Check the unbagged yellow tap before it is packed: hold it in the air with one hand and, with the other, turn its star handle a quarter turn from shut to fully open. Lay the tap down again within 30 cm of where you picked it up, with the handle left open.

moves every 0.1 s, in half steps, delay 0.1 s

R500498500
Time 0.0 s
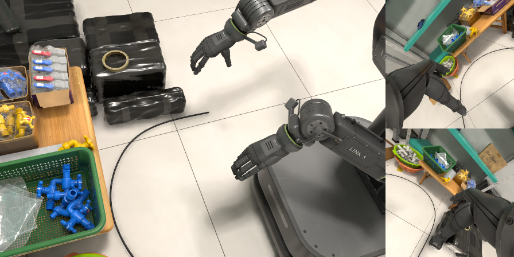C557 R530708433500600500405500469081t513490603i518589604m503590605r489590602l476588586e616659479 L555709360500600500595500531081t513510603i518411604m503410605r489410602l476412586e644684338

hold
Ri501500500r500491501l500498501
Rm501500500r500464495l502480506
Ri502500500m502500500r502446473l505455497 L502498498
Rr502455456l506448474
Rl504466460
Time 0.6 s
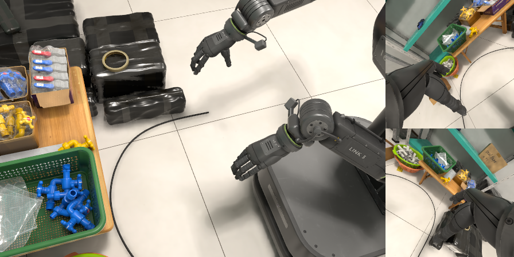C557 R530708433500600500405500469081t513490603i519589604m505590605r490544589l479555590e616659479 L555709360500600500595500531081t513510603i518411604m503410605r489410602l476412586e644684338

Rr501496480l502488467
Rl500499487
Rr500501496l500500496
Rr500501496l500501498
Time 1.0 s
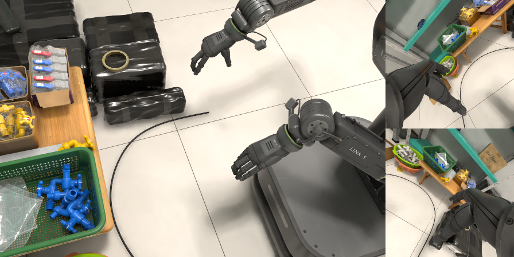C557 R530708433500600500405500469081t513489603i520589604m505590605r492533559l482532552e616659479 L555709360500600500595500531081t513510603i518411604m503410605r489410602l476412586e645684338

Rr500500498l501500499 Li501500500r500509501l500502501
Rr500500499l500500499 Lm501500500r500536496l502520506
Li502500500m502500500r502554473l505545497
Lr502545457l506552474
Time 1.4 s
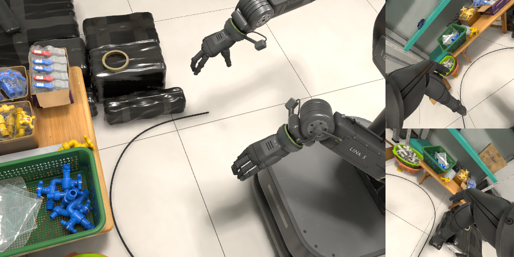C557 R530708433500600500405500469081t513489603i520589604m505590605r492534556l482532551e616659479 L555709360500600500595500531081t513510603i519411604m504410605r489433602l477423590e645684338

Lr502522461l504534460
Ll502512467
Ll500501486
Ri500499500 Li500501500r500499496l500499495
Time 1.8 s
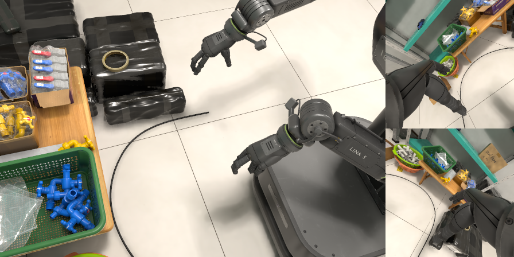C557 R530708433500600500405500469081t513489603i520589604m505590605r492534556l482532550e616659479 L555709360500600500595500531081t513511603i520411604m505410605r491467559l482468553e645684338

R487498492494504503500t500506501i500492501m500494500 L496490502503506506500t500494501i500508501m500506500e498504482
R464496484485512506500t500511501m500488500 L488478503508516515500t500489501m500512500e493508453
R442494477479520510500t500508501i500493501 L481466504513526524500t500492501i500507501r500500499e494510435
R433492474475524511500t500506500i500495500m500495500 L479460506517530528500t500494500i500505500m500505500e496508433
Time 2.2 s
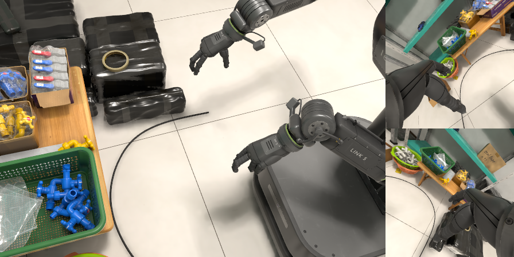C557 R527707432498600495404497473072t513497604i520581605m505582605r492534556l482532550e614662476 L553707360495600502597504526072t513503604i520418605m505419605r491466556l482467550e644685332

R431492474472524513500t500505501m500498500 L479458506517530528500t500495501m500502500
R431492474472524513500t500518501i500491501m500493500r500500498l501501498 L479458508517530530500t500482501i500509501m500507500r500500498l500500499
R431492472472524513500t500505500i500499500m500497500r500500499l501500500 L477458505517530530500t500495500i500501500m500503500r500500499l500501500e492502431
R431492472472524513500t500497499i500501500m500501500 L477460505519532530500t500503499i500499500m500499500e480498413
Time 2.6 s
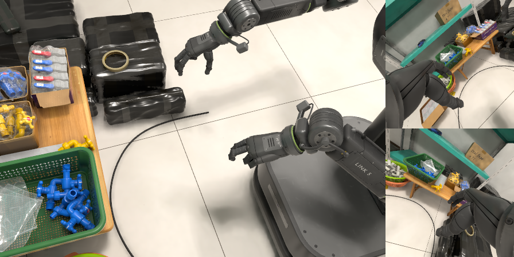C557 R514706427490597480401487488055t513508606i520575606m505575605r492534555l482533549e609670468 L549700362480597514598519509054t513492606i520425606m505425605r491466555l482467549e643686321

R431492472472524513500r500500501l500500501 L477460505519532528500r500500501e475494408
R431494474472524513500 L477460505519532528500e476492417
R431494474472526513500 L477460505517530528500e476488427
R431492472472526513500 L477460505517530530500
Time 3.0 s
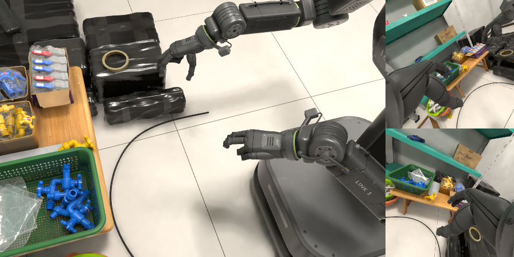C557 R502705422479592466402480505063t513502604i520577606m505578605r492534556l482533550e604676458 L544693363468590529593535494063t513498604i520423606m505422605r492466556l482468550e639684307

R433492472472524513500 L477460505517530530500
R433492472474524513500 L477460505517532530500
R433494472474524513500 L477460505517532530500
R431494472472526513500 L477460505519532528500
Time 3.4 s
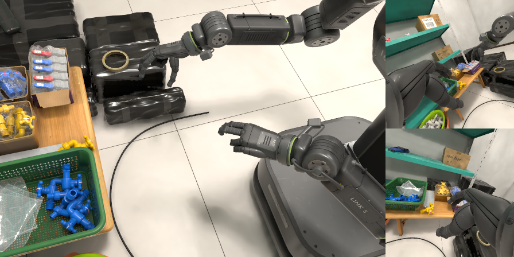C557 R489704416468584456406476523064t513501604i520577606m505578605r492534556l482533550e598681446 L540686365459581543583552481064t513499604i520423606m505422605r492466556l482468550e633681295

R431494472472526513500 L475460505519530528500
R433494470472524513500e458508433 L475460503519530528500
R433494470472524513500e454502446 L475460505517530530500
R431494472472524513500e452498450 L475460505517530530500
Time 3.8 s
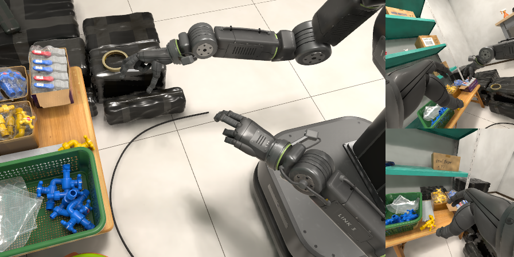C557 R477703411455573448412474540064t513501604i520577606m505578605r492534556l482533550e590683434 L535679367456568559569567474064t513499604i520423606m505422605r492466556l482468550e624674284

R431494472472526513500e451494436 L473460505517532528500
R431494472474526513500e449490419 L473460505517532528500
R433494470474526513500 L473460503517530528500
R433494470472524513500 L473462503517530528500
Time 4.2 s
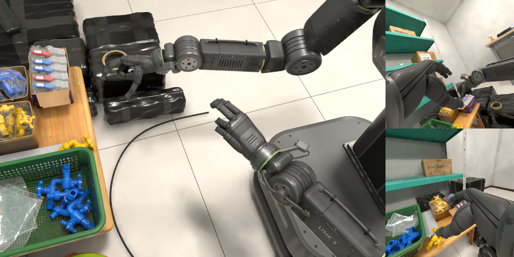C557 R466702407444562445420476555064t513501604i520577606m505578605r492534556l482533550e584682426 L531672368457556571553579470064t513499604i520423606m505422605r492466556l482468550e613665276

R433494470472524513500 L473460505517530528500
R431496472473526511500e433460418 L473460507517532530500
R446496476479520510500 L481468506513526524500
R470496484
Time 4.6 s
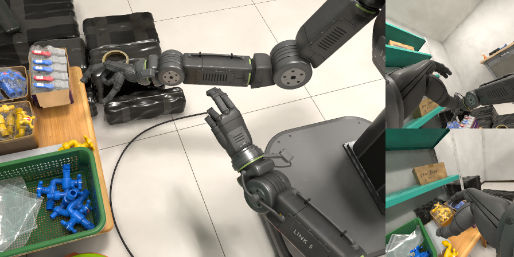C557 R453701402432548445431481569064t513501604i520577606m505578605r492534556l482533550e574677412 L527665369462541583534590471064t513499604i520423606m505422605r492466556l482468550e599654273

hold
L502496502500502502500
hold
hold
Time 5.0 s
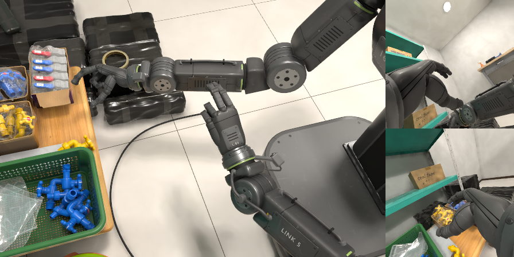C557 R449700400428543446434483574064t513501604i520577606m505578605r492534556l482533550e570675407 L525663370466536587526592472064t513499604i520423606m505422605r492466556l482468550e595651274

hold
hold
R502496500 L502498500
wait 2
L502498500
hold
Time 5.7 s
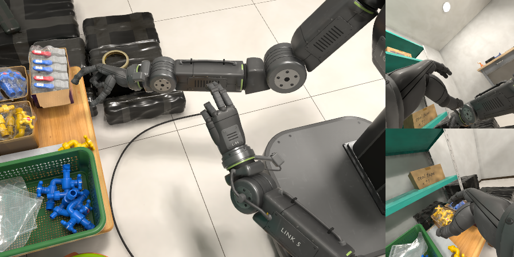C557 R449700400428543446435483574064t513501604i520577606m505578605r492534556l482533550e570675407 L525663370466536587526592472064t513499604i520423606m505422605r492466556l482468550e595651274

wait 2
R502504500e498504498 L502504500e498506500
R502514500e498514498 L502514500e498516500
R502526500e498528498 L502528500e498528500
R500538500e498540500 L502540500e498542500
R500550500e498548500 L500550500e500550502
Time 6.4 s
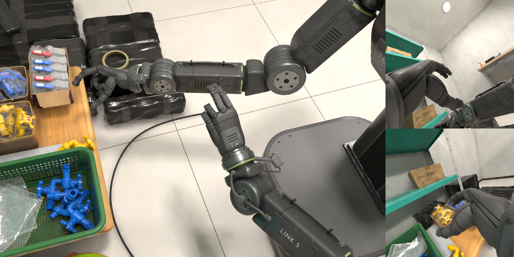C557 R449703400428543446435483574064t513501604i520577606m505578605r492534556l482533550e570679407 L526666370466536587526592472064t513499604i520423606m505422605r492466556l482468550e595655274

R500562500e496550502 L500560500e500558504
R502562500e496552502 L502562500e500558504
R502558500e496552500 L502560500e500556504
R502554500e498552500 L502556500e500554502
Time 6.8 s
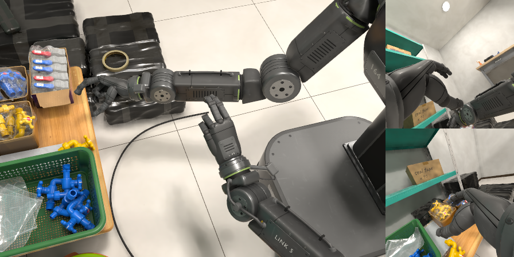C557 R449714400428543446435483574064t513501604i520577606m505578605r492534556l482533550e569688407 L526676370466536587526592472064t513499604i520423606m505422605r492466556l482468550e595665275

R502550500e498552500 L502550500e498552500
R500550500e498552500 L502550500e498552500
R500550500e498552500 L500550500e498552500
R500552500e498552500 L500554500e498554502
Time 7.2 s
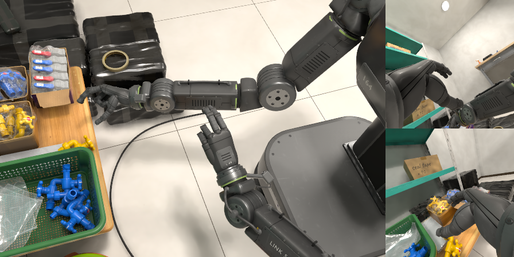C557 R449723400428543446435483574064t513501604i520577606m505578605r492534556l482533550e569697407 L526686370466536587526592472064t513499604i520423606m505422605r492466556l482468550e595674275

R502550500e500552500 L500552500e498554502
R502550500e498552500 L502552500e500554502
R502550500e498552500 L502552500e500552502
R502550500e498552500 L502548500e500552500
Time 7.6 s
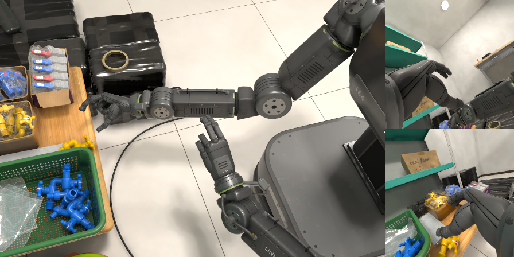C557 R449731400428543446435483574064t513501604i520577606m505578605r492534556l482533550e569704407 L525694370466536587526592472064t513499604i520423606m505422605r492466556l482468550e595681275

R500548500e498552500 L502548500e498550500
R500550500e498552500 L502550500e498552500
R500552500e498552500 L500552500e498554502
R502552500e498552500 L500552500e500554502
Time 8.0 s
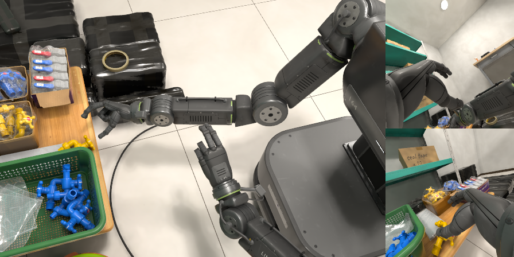C557 R449740400428543446435483574064t513501604i520577606m505578605r492534556l482533550e569713407 L526703370466536587526592472064t513499604i520423606m505422605r492466556l482468550e595690275

R502550500e498550500 L500550500e500552502
R502548500e498550500 L502550500e500550502
R500546500e498550500 L502548500e498550500
R500540500e500552498 L502540500e498548498
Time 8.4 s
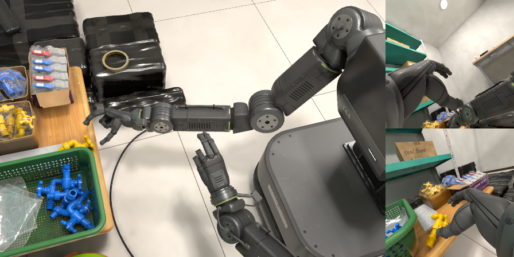C557 R449750400428543446435483574064t513501604i520577606m505578605r492534556l482533550e569724407 L526713370466536587526592472064t513499604i520423606m505422605r492466556l482468550e595701275

R500528500e500544498 L500530500e498540498
R502516500e502528498 Le498524498
Re500512500
hold
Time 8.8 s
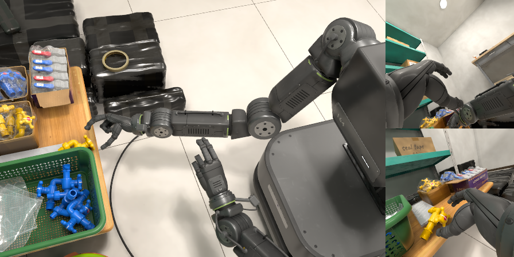C557 R449755400428543446435483574064t513501604i520577606m505578605r492534556l482533550e570730407 L525718370466536587526592471064t513499604i520423606m505422605r492466556l482468550e595706274

hold
R490510497502502502500t500502500m500499500
R481518492504502504500t500506500i500496500m500495500
R473522487504502504500
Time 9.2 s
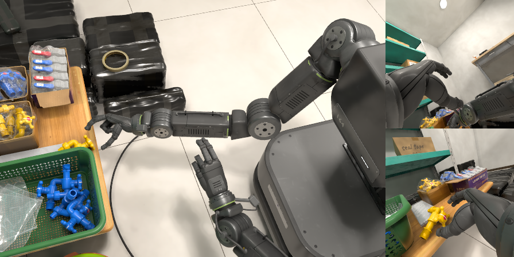C557 R449756400428543446435482574064t513501604i520577606m505578605r492534556l482533550e569729407 L525718370466536587526592471064t513499604i520423606m505422605r492466556l482468550e595706274

R474520485t500506500m500495500
R476516483t500505500i500496500m500495500
R480512486t500505500i500496500m500495500
R487506490t500505500i500496500m500495500 L502500500
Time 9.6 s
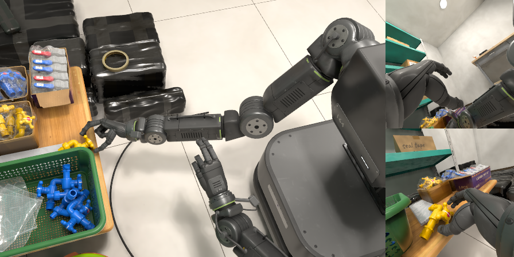C557 R444760397426543448436480574050t513509604i520572606m505571605r492534556l482533550e561723405 L525718370466536587526592472064t513499604i520423606m505422605r492466556l482468550e595706274

R495502495t500504500i500496500m500495500
Rt500504500i500496500m500495500
Rt500504500i500495500m500495500
Ri500495500m500495500
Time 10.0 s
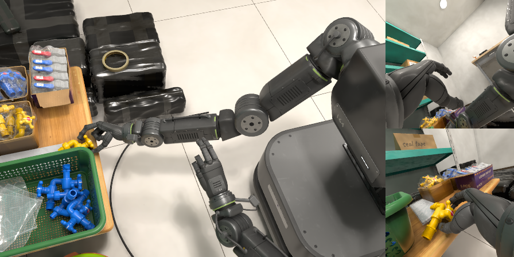C557 R442760396426543448436480574040t513514604i520567606m505565605r492534556l482533550e559722404 L526718370466536587526592472064t513499604i520423606m505422605r492466556l482468550e595706274

Rt500504500i500495500m500495500
Ri500494500m500495500
Rt500504500i500494500m500495500
Rt500504500i500494500m500495500
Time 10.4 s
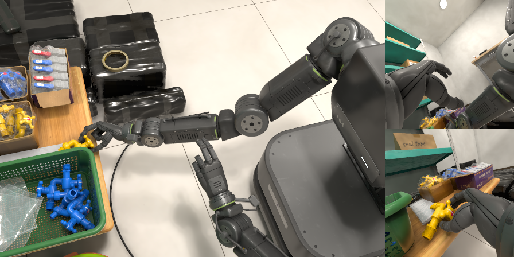C557 R442760396426543448436480574031t513517604i520562606m505560605r492534556l482533550e559722404 L526718370466536587526592472064t513499604i520423606m505422605r492466556l482468550e595706274

Rt500504500i500494500m500495500
Rt500504500i500494500m500495500
Rt500504500i500494500m500494500
Rt500502500i500494500m500494500
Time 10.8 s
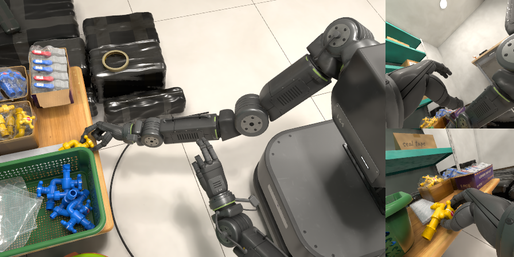C557 R442760396426543448436480574020t513522605i520554606m505554606r492534556l482533550e559722404 L526718370466536587526592472064t513499604i520423606m505422605r492466556l482468550e595706274

R502496500t500499500i500493499m500494499
R502488500i500498499m500493499
R504476502m500493499
R513464510m500494500
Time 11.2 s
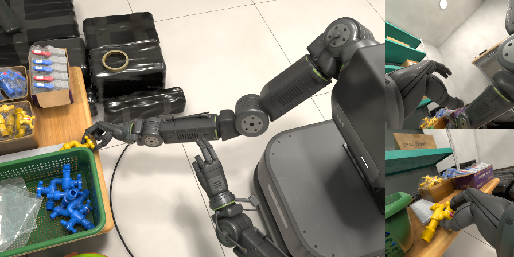C557 R443760396426543448436480574018t513519605i520549606m505549606r492534556l482533550e560722404 L526718370466536587526592472064t513499604i520423606m505422605r492466556l482468550e595706274

R530452518t500506499i500499500m500498499
R555444525496494500500t501513497i499494498m500497497r500500498l500500498e577560545
R580440524490486499500t501520495i498490497m499494496e592568589
R597446513482476496500t502520494i498489496m499492495r500500497l501500498e592560626
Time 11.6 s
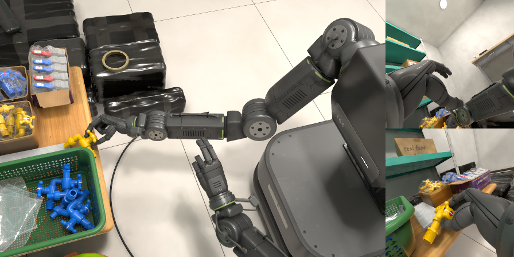C557 R448751400427543446435481573013t513522604i520550605m506545605r492534555l482533549e572731410 L526718370466536587526592472064t513499604i520423606m505422605r492466556l482468550e595706274

R603452500474468495500m499491496l501500498e582540639
R602460490473464493500i498488496r500500498e570520643
R598464487471462493500m499492496r500500498l500500498e556502642
R594466487473460491500r500500498l500500498e546488638
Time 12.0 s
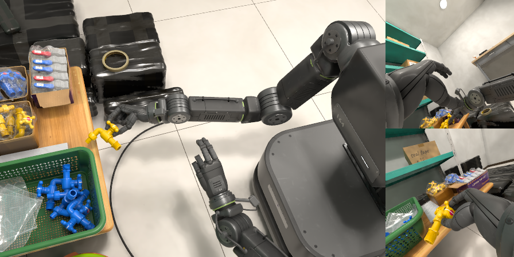C557 R466743400439537430423492563012t513523604i519549605m505545605r492534552l483533547e585737432 L526718370466536587526592472064t513499604i520423606m505422605r492466556l482468550e595706274

R590468486473460491500e536474635
R588468488473460491500t502519494i499488495r500500498l500501498
R588470488471462491500
R588470488471462491500
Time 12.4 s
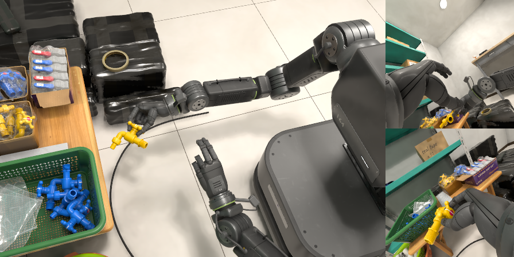C557 R482737397458527413411506545012t513523604i519549605m504544604r492533550l482533545e591732453 L526718370466536587526592472064t513499604i520423606m505422605r492466556l482468550e595706274

R586468488471462493500m500493497r500501498l500501499
R586468486473460493500
R584466484473460493500
R584470486473462491500
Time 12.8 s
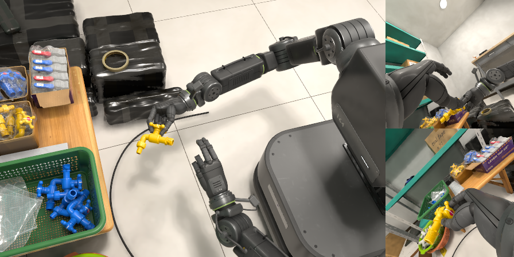C557 R496733394477515404404515525012t513523604i520549605m504545605r492534548l482534544e591722469 L526718370466536587526592472064t513499604i520423606m505422605r492466556l482468550e595706274

R581472495473466489500
R580474503475468489500t501519494r500501499l500501499
R574472503477470491500
R553478498484478496500
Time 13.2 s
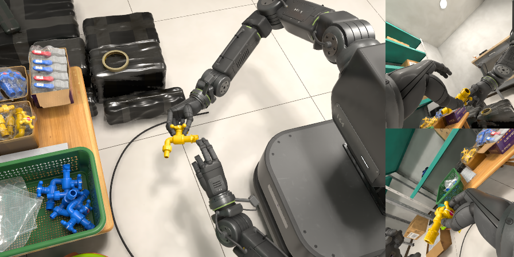C557 R512727391501498400403523499012t512523604i520549605m504545605r492535547l482535543e577691486 L526718370466536587526592472064t513499604i520423606m505422605r492466556l482468550e595706274

hold
R508494501
hold
R500498502500498500500
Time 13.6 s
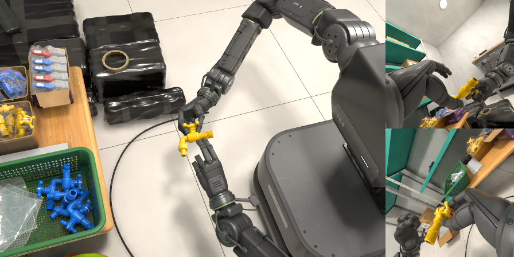C557 R518725391508493401403524491012t512523604i520549605m504545605r492535547l482536543e576688487 L526718370466536587526592471064t513499604i520423606m505422605r492466556l482468550e595706274

hold
hold
hold
Rt502519494i498488495m500494497r499501500
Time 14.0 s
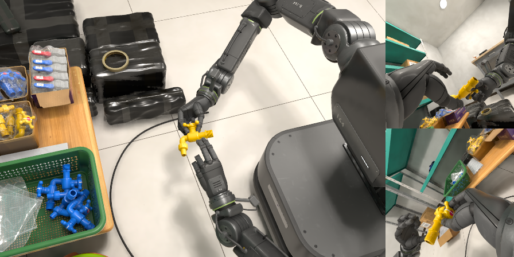C557 R517725391509493401404525490012t512523604i520549605m504545605r492535547l482536543e576688487 L526718370466536587526592471064t513499604i520423606m505422605r492466556l482468550e595706274

hold
hold
R500498496t502516496m500495498
Rt501513497i499490496m500497499
hold
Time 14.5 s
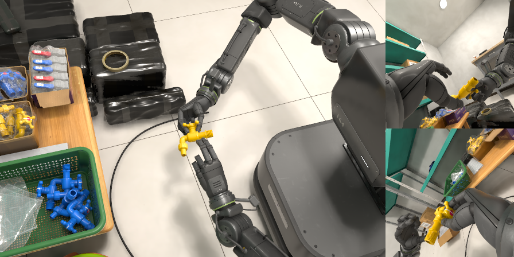C557 R517725391509493401404525490012t512523604i520549605m505545605r491536547l482536543e576688487 L526718370466536587526592471064t513499604i520423606m505422605r492466556l482468550e595706274

hold
R500498500t502514496 L496506530498494500500t500496500i500502500m500503500
L491512555498488500500t500494500i500504500m500505500
L486518571498488500500t500494500m500505500
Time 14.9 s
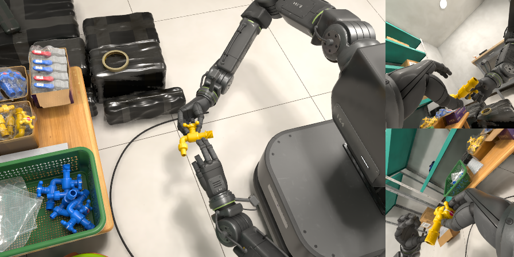C557 R517725390509493401404525490012t512522604i520549605m505545605r491536547l482536543e576688487 L525718372465537586526592471061t513497604i520424606m505423605r492466556l482468550e595709277

L483520562498492500500t500494500i500504500m500505500
L482518548t500495500i500504500m500505500
L486514535t500495500i500504500m500505500
L491508521t500495500i500504500m500505500
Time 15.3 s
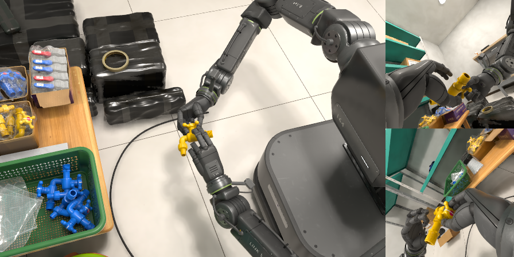C557 R517725391509493401404525490012t512522604i520549605m505545605r491536547l482536543e576688487 L522722382461538584528592472050t513491604i520428606m505429605r492466556l482468550e593713284

Li500504500m500505500
Rt503515496i497490496m500496498 Lt500496500i500504500m500505500
Lt500496500i500505500m500505500
Li500505500m500505500
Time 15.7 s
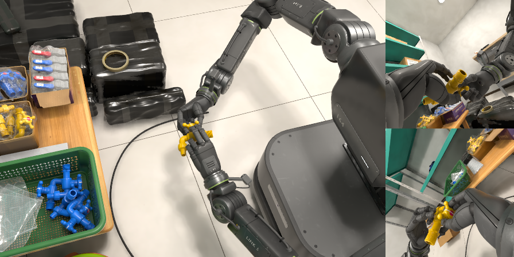C557 R517725391509493401404525490012t512522604i520549605m505545605r491536547l482536543e576688487 L521723385461538584528592472040t513486604i520433606m505435605r492466556l482468550e592714287

Rt503513497 Lt500497500i500506500m500505500
Lt500496500i500506500m500505500
Li500506500m500505500
Lt500496500i500506500m500505500
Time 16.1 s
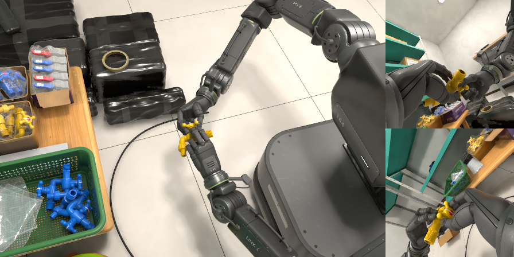C557 R517725391509493401404525490012t513522604i519549605m506545605r491536547l482536543e576688487 L521723385461538584528592472028t513482604i520440606m505442605r492466556l482468550e592714287

Lt500496500i500506500m500505500
Lt500496500i500506500m500500499
Lt500496499i500503499m500503499
Lt501488497i499506498m500507497r500500498l501499499
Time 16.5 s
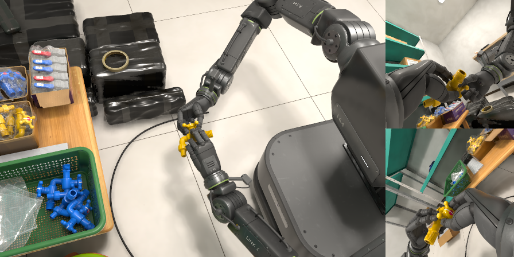C557 R517725391509493401404525490012t513522604i519549605m506545605r491536547l482536543e576688487 L521723385461538584528592472023t513480605i520445606m505444605r492466556l482468550e592714287

Lt502480494i499510496m500511496l501499498
Lt502478493i498511496m499511496r500500497
Rt501514496m499497499 L500498498t502478493i498512496m499512496l501500498
Lr500500498l500500498
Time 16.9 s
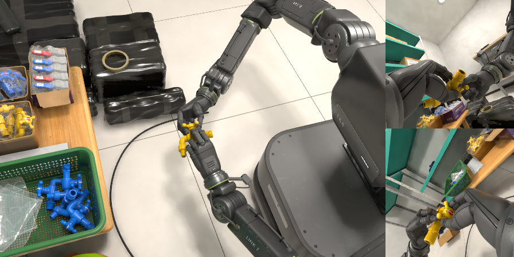C557 R517725390509493401404525490012t513522604i519549605m506545605r491536547l482536543e576688487 L521723385461538584528592472020t513478604i520446605m505445605r492466553l482467548e592714287

Lr500500498
Lr500500498l500500498
hold
Lr500500498l500499498
Rt501515496
Ri499489496e488488499
Re480478498 Lr500499498l500499498
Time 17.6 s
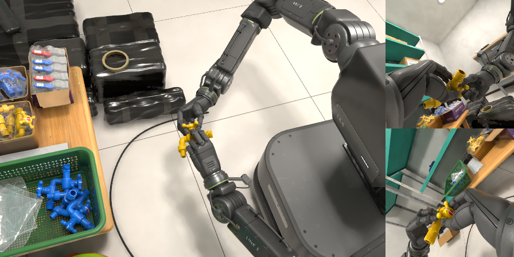C557 R517725390509493401404525490012t513523604i519549605m505545605r491536547l482536543e575688487 L521723384461538584528592472020t513478604i519446605m505446605r492466550l482466544e592714287

Rt500515496e474472497
Re474474495
Re476474495 L502500498
Re477476493 Lt501477492r500499499
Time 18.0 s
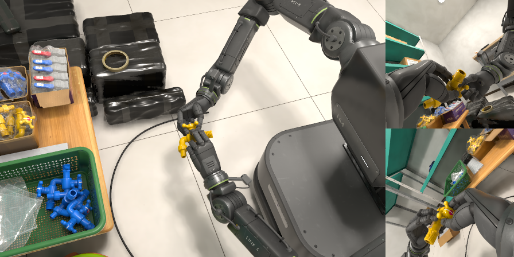C557 R517725390509493401404525490012t513523604i519549605m505545605r491536547l482536543e571683486 L521723384461538584528592472020t513478604i519446605m505446605r492465548l482465543e592714287

Re477476493
Rt501516495m500495498e479478493
Rt501518495i499487495e477478491
Rt501514496i499491496m500496498e477476491
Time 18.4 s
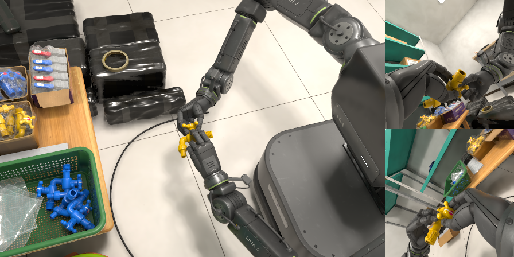C557 R517725390509493401404525490012t512523604i519549605m505545605r491536547l482536543e567679485 L521723384461538584528592472020t513478604i519446605m505446606r492465547l482465543e592714287

Rt500504499i499497499m500499499
R502498502t500499500i499501500m500501500
R502498504t500499500i499502500m500502500
R501498506t500498500i500502500m500502500
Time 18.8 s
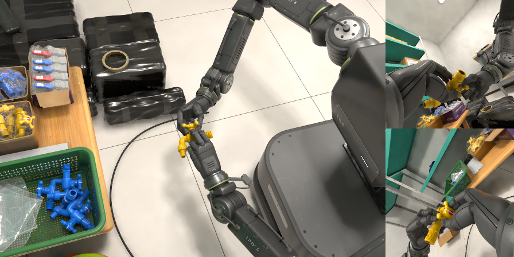C557 R517725391509493401404525490015t512521604i519550605m505546605r491536547l482536543e566677484 L521723384461538584528592472020t512478604i519446605m505446606r492465547l482465543e592714287

R501498506t500498500i500502500m500503500
R501500510t500495500i500508500m500509500r500500501l500500501
R500500516t500489499i500513500m499520499r500498503l500499502
R499500524t500483499i501517500m500521500r500498505l501498505
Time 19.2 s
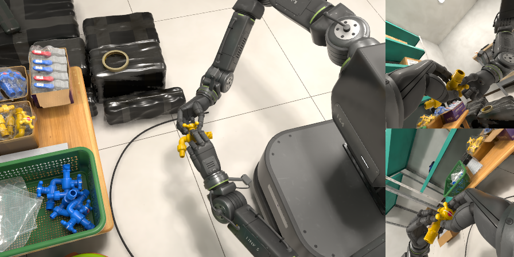C557 R517725392509493401404525490025t512517605i519555605m505552605r491536548l481536543e566677485 L521723384461538584528592472020t512478604i519446605m505446606r492465547l482465543e592714287

R498498530502498496500t500482500i501518500m500520500r500499503l500499503
R500498532505498493500t500488500i501514500m500513500r500500502l501499504 L502498500500500504500
R499496522506498487500t500496500i500509500m500508500r500500502l501499503 L502500500498500516500
R501498512504498482500t500502500 L504502500496500530500
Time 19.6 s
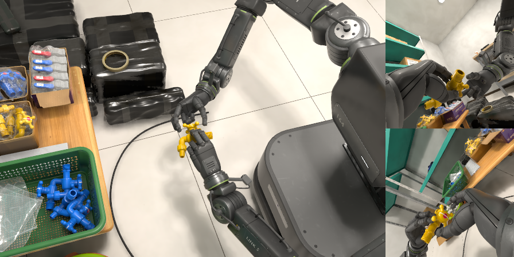C557 R517725397509494401404527489064t512499604i520575606m505575605r491534552l482534548e569674487 L521723384460538584527592471019t512478604i519446605m505446606r492465547l482465543e592714287

R502498502503498478500l500500501 L504502498496502538500
R502498500503498476500r500500502l500500501 L504504498497502542500
R502498498503498476500 L504504500497502542500
R500498500503498478500 L504506500497502542500
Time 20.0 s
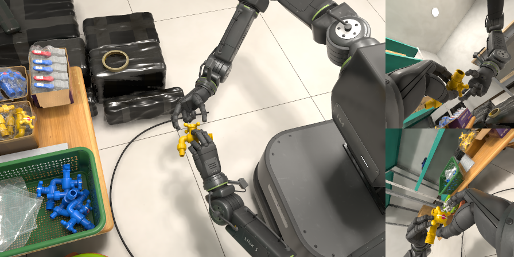C557 R517725398510494401408538489064t512501604i520577606m505578605r491534554l482533549e570673488 L521723384455531583509595469019t512478604i519446605m505446606r492465547l482465543e592715289

R500498500503498478500r500500501 L504504500495502542500
R500498500503498478500 L502504498495502544500
R502498498503498476500 L502504498495502544500
R502498498503500476500 L502504500495502542500
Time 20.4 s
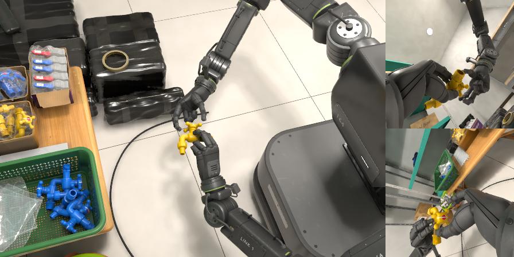C557 R517725398510495401415552488064t512501604i520578606m505578605r491534555l482533550e571671489 L521724384448520583482593467019t512478604i519446605m505446606r492465547l482465543e590716293

R502498500503500478500 L502504500495502542500
R500498500503500478500 L500506500495502542500
R500500500503498478500 L500506500495504542500
R500498498503498478500 L500504500495504542500
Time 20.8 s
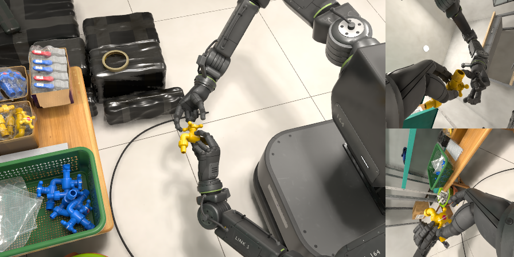C557 R517725398510495401423563489064t512501604i520578606m505578605r491534555l482533550e571670489 L521725384446509584459584465019t512478604i519446605m505446606r492465547l482465543e588716296

R502498496503498476500e485480494 L500504498495502542500e488496519
R502498498503498478500 L500504498497502540500e481490522
R500498500502500486500
R500498502 L500500500498502514500
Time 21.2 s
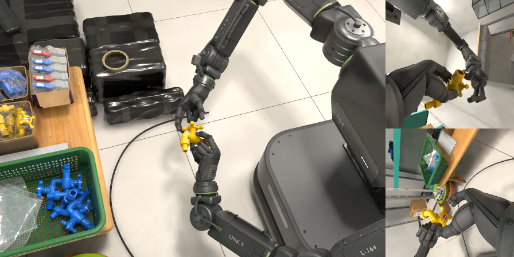C557 R517725398510494401432573489064t512501604i520578606m505578605r491534555l482533550e569667488 L521725384446497584440571464019t512478604i519446605m505446606r492465547l482465543e585714300

hold
hold
hold
R503498492500504500500t500504500i500498500m500497500
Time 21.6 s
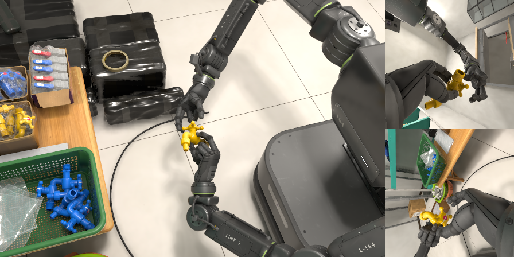C557 R517725398509494401434574490064t512501604i520578606m505578605r491534555l482533550e569667488 L521726384447496585437569464019t512478604i519446605m505446606r492465547l482465543e585714300

R506496485502508500500t500505500i500496500m500495500
R507496479t500505500
R507496475502506500500t500505500i500496500m500495500
R505498474t500505500i500496500m500495500
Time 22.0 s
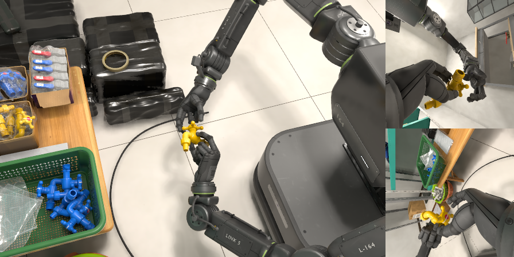C557 R517725395506495400433574492055t512506604i520574606m505573605r491534555l482533550e569668488 L521726384447496585437569464019t512478604i519446605m505446606r492465547l482465543e585714300

R505498478t500505500i500496500m500495500
R502498484t500504500i500496500m500495500
Rt500504500i500495500m500495500
Rt500504500m500495500
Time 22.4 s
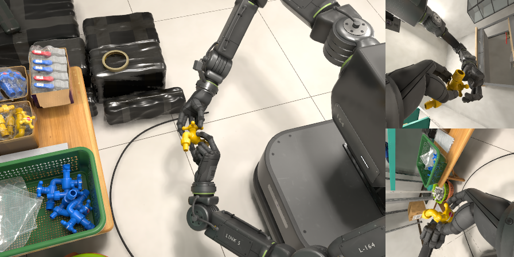C557 R518725392505495400433574493046t512511604i520570606m505568605r491534555l482533550e568669487 L521726384447496585437569464019t512478604i519446605m505446606r492465547l482465543e585714300

Rt500504500i500495500m500495500
R502498500t500504500i500495500m500495500
Rt500504500i500495500m500495500
Rt500504500i500495500m500495500
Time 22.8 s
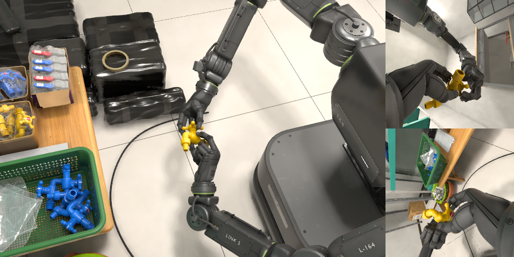C557 R518725392505495400433574493036t512515604i520564606m505562605r491534555l482533550e568669487 L521726384447496585437569464019t512478604i519446605m505446606r492465547l482465543e585714300

Rt500504500i500494500m500495500 Lt503478492i499510497m500512494r500499500
Rt500504500i500494500m500495500
Rt500504500i500494500m500495500
Rt500504500i500499500m500495500
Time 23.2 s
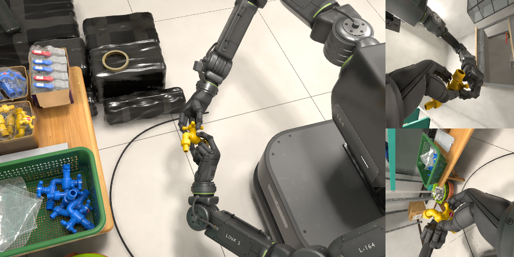C557 R518724392505495400433574493025t512520605i520558606m505555605r491534555l482533550e568669487 L521726384447496585437569464019t514478604i519446605m505446605r492464547l482465543e585714300

Rt500499500m500495500
R500498500499500508500m500494500
R500498498497500524500t500505499i500495499m500499499 Lt500477492m499510496
R502498500497502540500t501511498i500493499m500497498r500500498l500500499e506522501
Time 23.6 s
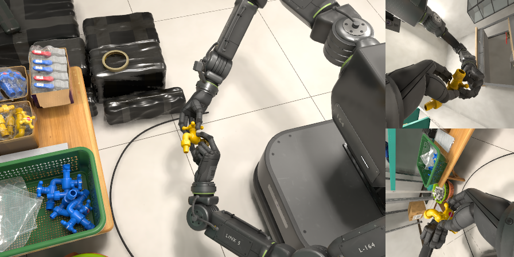C557 R518724392505495400433573493023t513519605i520557606m505551606r491534555l482533550e568669487 L521726384447496585437569464019t514478604i519446605m505446605r492464547l482465543e585714300

R502498500498504552500t501515497i499491498m500496497l500500498
R500498502499504560500r500500497l501500498
R498500502498504566500m500494498l501500498
R500500502498504570500r500500498l501500498
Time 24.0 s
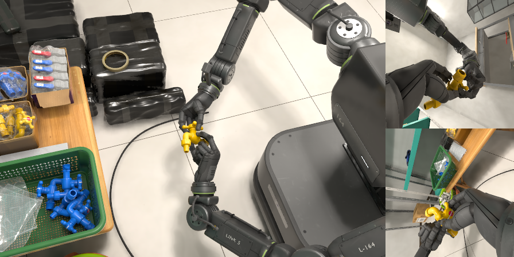C557 R518724391506495400413549493018t513522604i519554605m505550605r491534553l482533548e569674487 L521726384447496585437569464019t513478604i519446605m505446605r492464547l482465543e585714300

R500500502495504574500r500500498
R500500502495506576500
R500498500495504576500t500513497i500495499r500500498l500500498
R502498500497504576500
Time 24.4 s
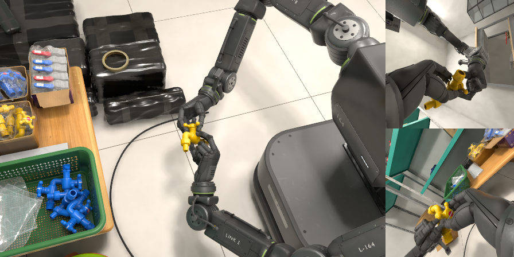C557 R518724392505495400400508494018t514521605i519553605m505549605r492534551l483533546e565679484 L521726384447496585437569463019t512478604i519447605m505446605r492464547l482465543e585714300

R502498500497504576500
R502500500495504574500t496513496m500496498r500501498l500501498e472534468
R502500500496504572500
R500498498496504570500
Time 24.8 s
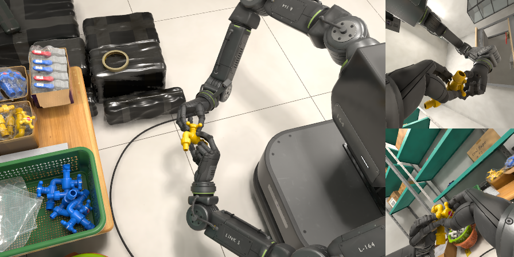C557 R518724392505495400407464497018t515522605i519554606m506550605r492534549l482534544e561685479 L521726384447496585437569464019t511479604i520447605m505446605r492464547l482465543e585714300

R500498500496504566500
R500498500497502562500r500501499l500501499e489536475
R500500500497502556500e498538480
R500500500499502544500 Lt504477492m500511496
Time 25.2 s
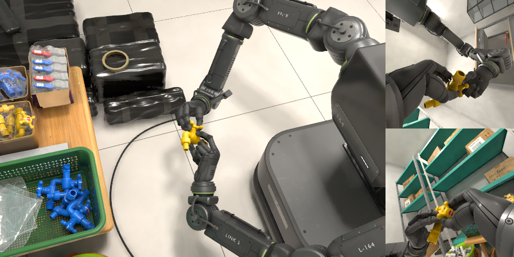C557 R518724392505495400427432500017t513522604i519553605m506550605r492535548l482535543e559691475 L521726384447496585437569463019t511478604i519447605m505446605r492464547l482465543e585714300

R500500500499502526500
hold
hold
hold
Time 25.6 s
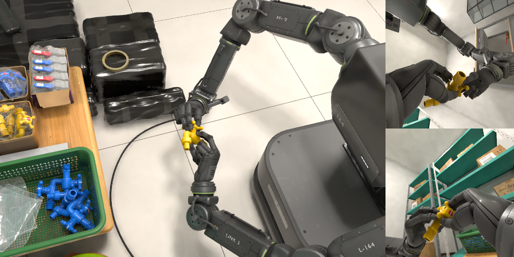C557 R518725392505495400438421501016t514523604i519553605m506550605r492535547l482535543e559693474 L521726384447496585437568463020t511478604i520447605m505445605r492464547l482465543e585714300

Rt497517495i500493498m499493497r500501500 Lt503488497i499504499m500506498
Rt497519494i500492497m499492496 L504498496t501500500i500501500m500501500
Rt497520494i499491497m499491496 L505498495t500501500i500499500m500499500
L507498489t500501500i500498500m500498500
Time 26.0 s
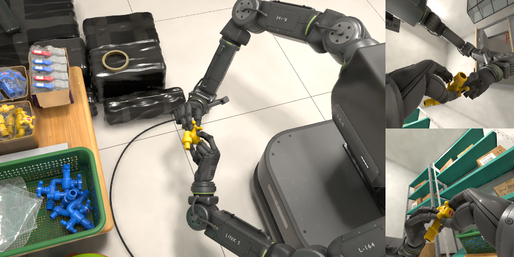C557 R518725392505495400438421501015t512524604i520552605m505549605r492536547l482535543e559693473 L521726384447496585437569463023t510482605i520447605m505445606r492464547l482465543e585714300

Rt500519494 L515498478t500500499i500497500m500498500
R498498502t500513496i500496499m500493497 L522500466t501501500i500496500m500497500
R477504505501510492500e512512503 L534502448t501506500i500491500m500492500r500502502l500501503
R454512511502520484500t501513496e514516502 L544502433t502511500i500486500m500487500r500501503
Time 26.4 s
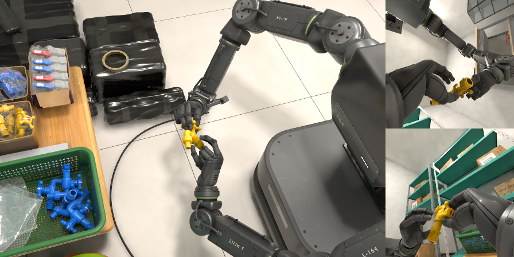C557 R517725392504495400438422502014t511524604i520552605m506550605r492536547l482535543e559694474 L524726379447496585437569463029t511483604i520442605m505441606r492464547l482465543e588714294

R436518515503530478500m499493497 L549502425t501512500i500485500m500486500r500502506l500502505
R428522516503534476500t502515496i499495499m499492497 L547502427i500489500r500500504
R423522517505536474500t503517495i499494499m499491496 L540502438r500500502l500500503
R423522517505538472500t503519494i499493498 L532500451r500500503l501500503
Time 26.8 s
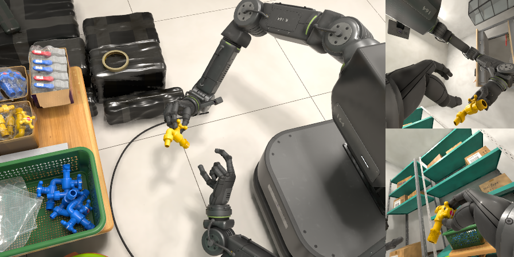C557 R506728394488497401430429511014t511524604i520552605m506550605r492536547l482535543e561696473 L531726368446497584437569463054t512494604i520428605m505427606r492466553l482467548e594714285

R421522517503538472500i499492498 L519500472t501500500r500501503
R423522517503538472500 Lr500500502
R421522517503536472500 Lr500500501
R421520517503536472500
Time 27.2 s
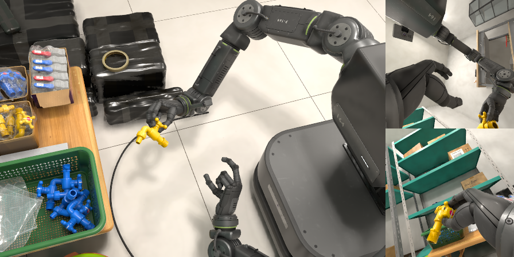C557 R490733398464503407423442528014t512524604i520551605m506549605r492536547l482535543e561698472 L535727363447496585437569463056t513495604i520426605m505427606r492466555l482467550e598714280

R422520515503538472500
R422520515505538474500e484506480
R422522515505538472500
R420522513505536472500t504519494
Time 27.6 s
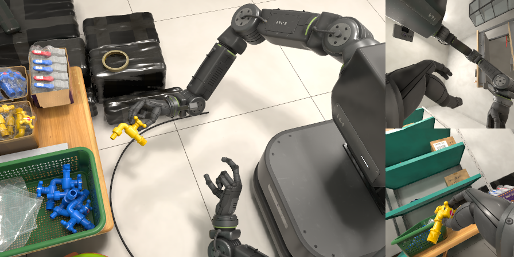C557 R478736401448511415422452541014t512524604i520551605m506549605r492536547l482535543e559700470 L535727363447496585437569464055t513495604i520426605m505427606r492466555l482467550e598714280

R418522510503536472500
R414524510503536474500
R410526508503538474500
R409530503503536474500
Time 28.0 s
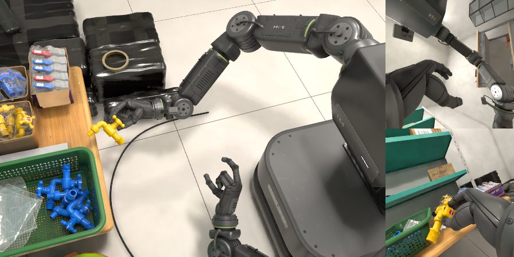C557 R463741403434521428426463557014t513524604i520552605m506549605r492536547l482535543e556702464 L535727363447496585437569464055t513495604i520426605m505427606r492466555l482467550e598714280

R414536492505530478500
R422540481504522482500
R437542474
R451536472
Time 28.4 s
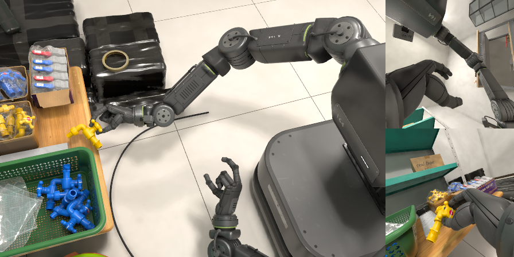C557 R447749402427532440432471568014t513524604i520552605m506549605r492536547l482535543e549707447 L535727363447496585437569464055t513495604i520426605m505427606r492466555l482467550e598714280

R472522479
R488510486500502500500
Rt502516495i499493497m499492496
Rt502513496i499495498m499494497
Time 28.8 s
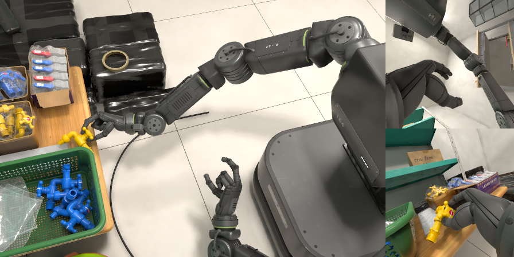C557 R443752399426532441433472568014t513524604i520552605m506549605r492536547l482535543e547708439 L535727363447496585437569464055t513495604i520426605m505427606r492466555l482467550e598714280

hold
R500496500
hold
hold
R502496500
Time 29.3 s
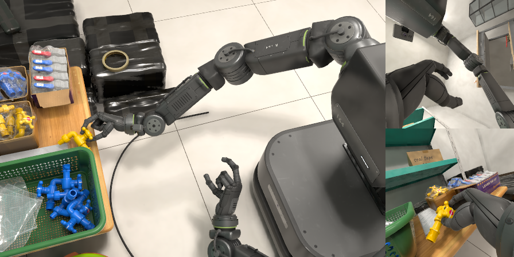C557 R443752399426532441433472569014t513524604i520552605m505549605r492536547l482535543e547708438 L535727363447496585437569464055t513495604i520426605m505427606r492466555l482467550e598714280

R502496500
hold
hold
R495508493496504498500
R487516488493506495500
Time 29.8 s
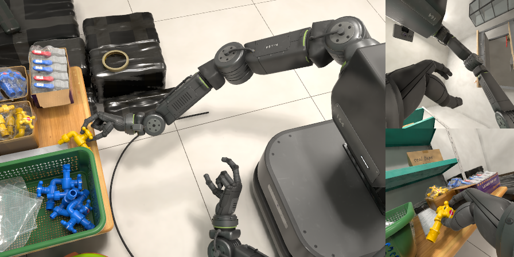C557 R443752399426532441433472569014t513524604i520552605m505549605r492536547l482535543e547709438 L535727363447496585437569464055t513495604i520426605m505427606r492466555l482467550e598714280

R484524484491506493500
R485524488491506495500
R493522491
R498520496
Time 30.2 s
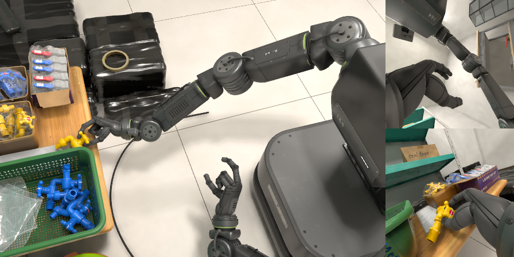C557 R440757397425531442435478573014t513524604i520552605m505549605r492536547l482535543e546710428 L535727363447496585437569464055t513495604i520426605m505427606r492466555l482467550e598714280

R500516498
R500512498
Rm500495498
R502502500t500514496i499493498m500494498
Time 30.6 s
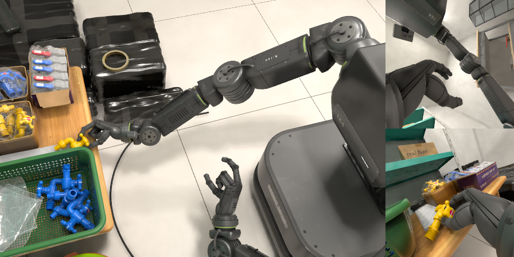C557 R440759397425531442435478573014t514525604i520552605m505549605r492536547l482535543e546710423 L535726363447496585437569464055t513495604i520426605m505427606r492466555l482467550e598714280

Rt500515496i499492498m499493498
Rt500517495i499491498m499492497
Rt500518494i499491497
hold
Rt500509497i499495498m500496498
R504500500t500499500i500500501m499500500
Ri500501500m500501500
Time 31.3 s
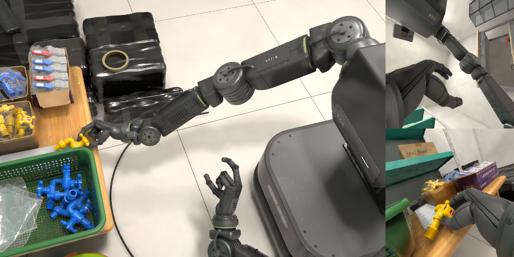C557 R440759397425531442435478573015t514524604i520553605m505549605r492536547l482535543e546710422 L535727363447496585437569464055t513495604i520426605m505427606r492466555l482467550e598714280

R506500503t500499500i500502500m500502500
R506498503t500499500i500502500m500502500
R506498503t500498500i500503500m500503500
R506498503t499491500i500509500m500513500r500498502l500499503
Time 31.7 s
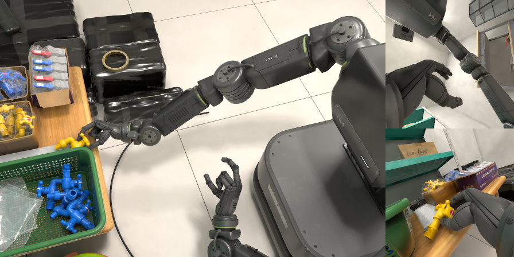C557 R440759397425531442435478573019t514522604i520555605m505552605r492536547l482535543e546711423 L535727363447496585437569464055t513495604i520426605m505427606r492466555l482467550e598714280

R507496505t499486501i500515500m500517500r500498503
R513494508t499482500i500517500m500520500r500498506l500498507
R518492514i500513500m500514500
R528486521l500499503e509496574
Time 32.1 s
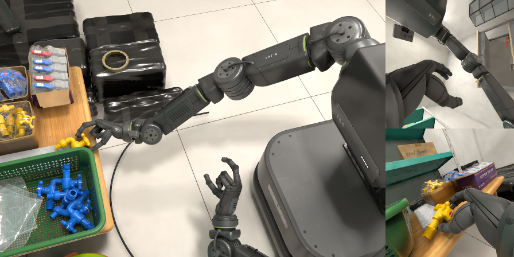C557 R441759398425532442435478573051t513508605i520571605m505570606r492534552l482533547e547711427 L535727363447496585437569464055t513495604i520426605m505427606r492466555l482467550e598714280

R541480531500500500500r500500502l500500502e515490594
R554470541r500500502
R563454548
R563440548
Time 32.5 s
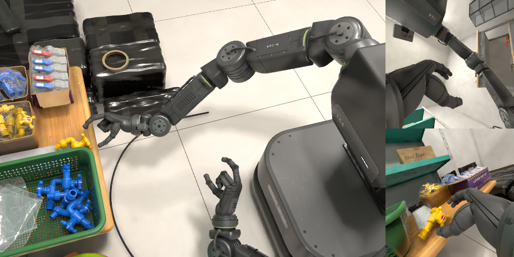C557 R450755405425532443435479573061t513503604i520575605m505575606r492534555l482533550e550709447 L535727363447496585437569464055t513495604i520426605m505427606r492466555l482467550e598714280

R557430543
R543440531
R524462517
hold
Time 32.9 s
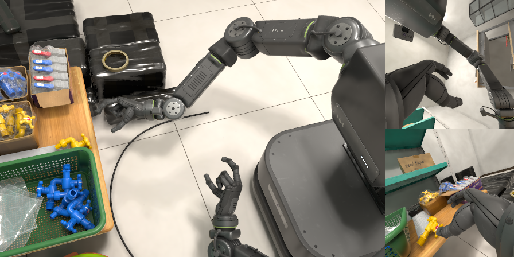C557 R457745411425532443435479573061t513502604i520575605m505575606r492534555l482533550e555703461 L535727363447496585437569464055t513495604i520426605m505427606r492466555l482467550e598714280

hold
R502496500
hold
hold
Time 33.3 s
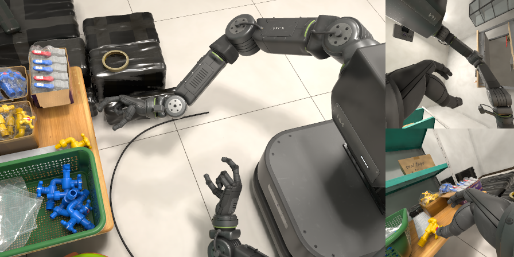C557 R458745411425532442435479573061t513502604i520575605m505575606r492534555l482533550e555703462 L535727363447496585437569464055t513495604i520426605m505427606r492466555l482467550e598714280

hold
hold
hold
hold
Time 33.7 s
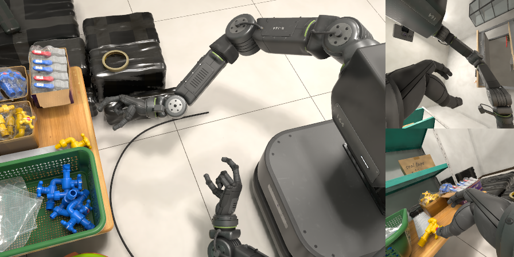C557 R458745411425532442435479573061t513502604i520575605m505575606r492534555l482533550e555703462 L535727363447496585437569464055t513495604i520426605m505427606r492466555l482467550e598714280

done
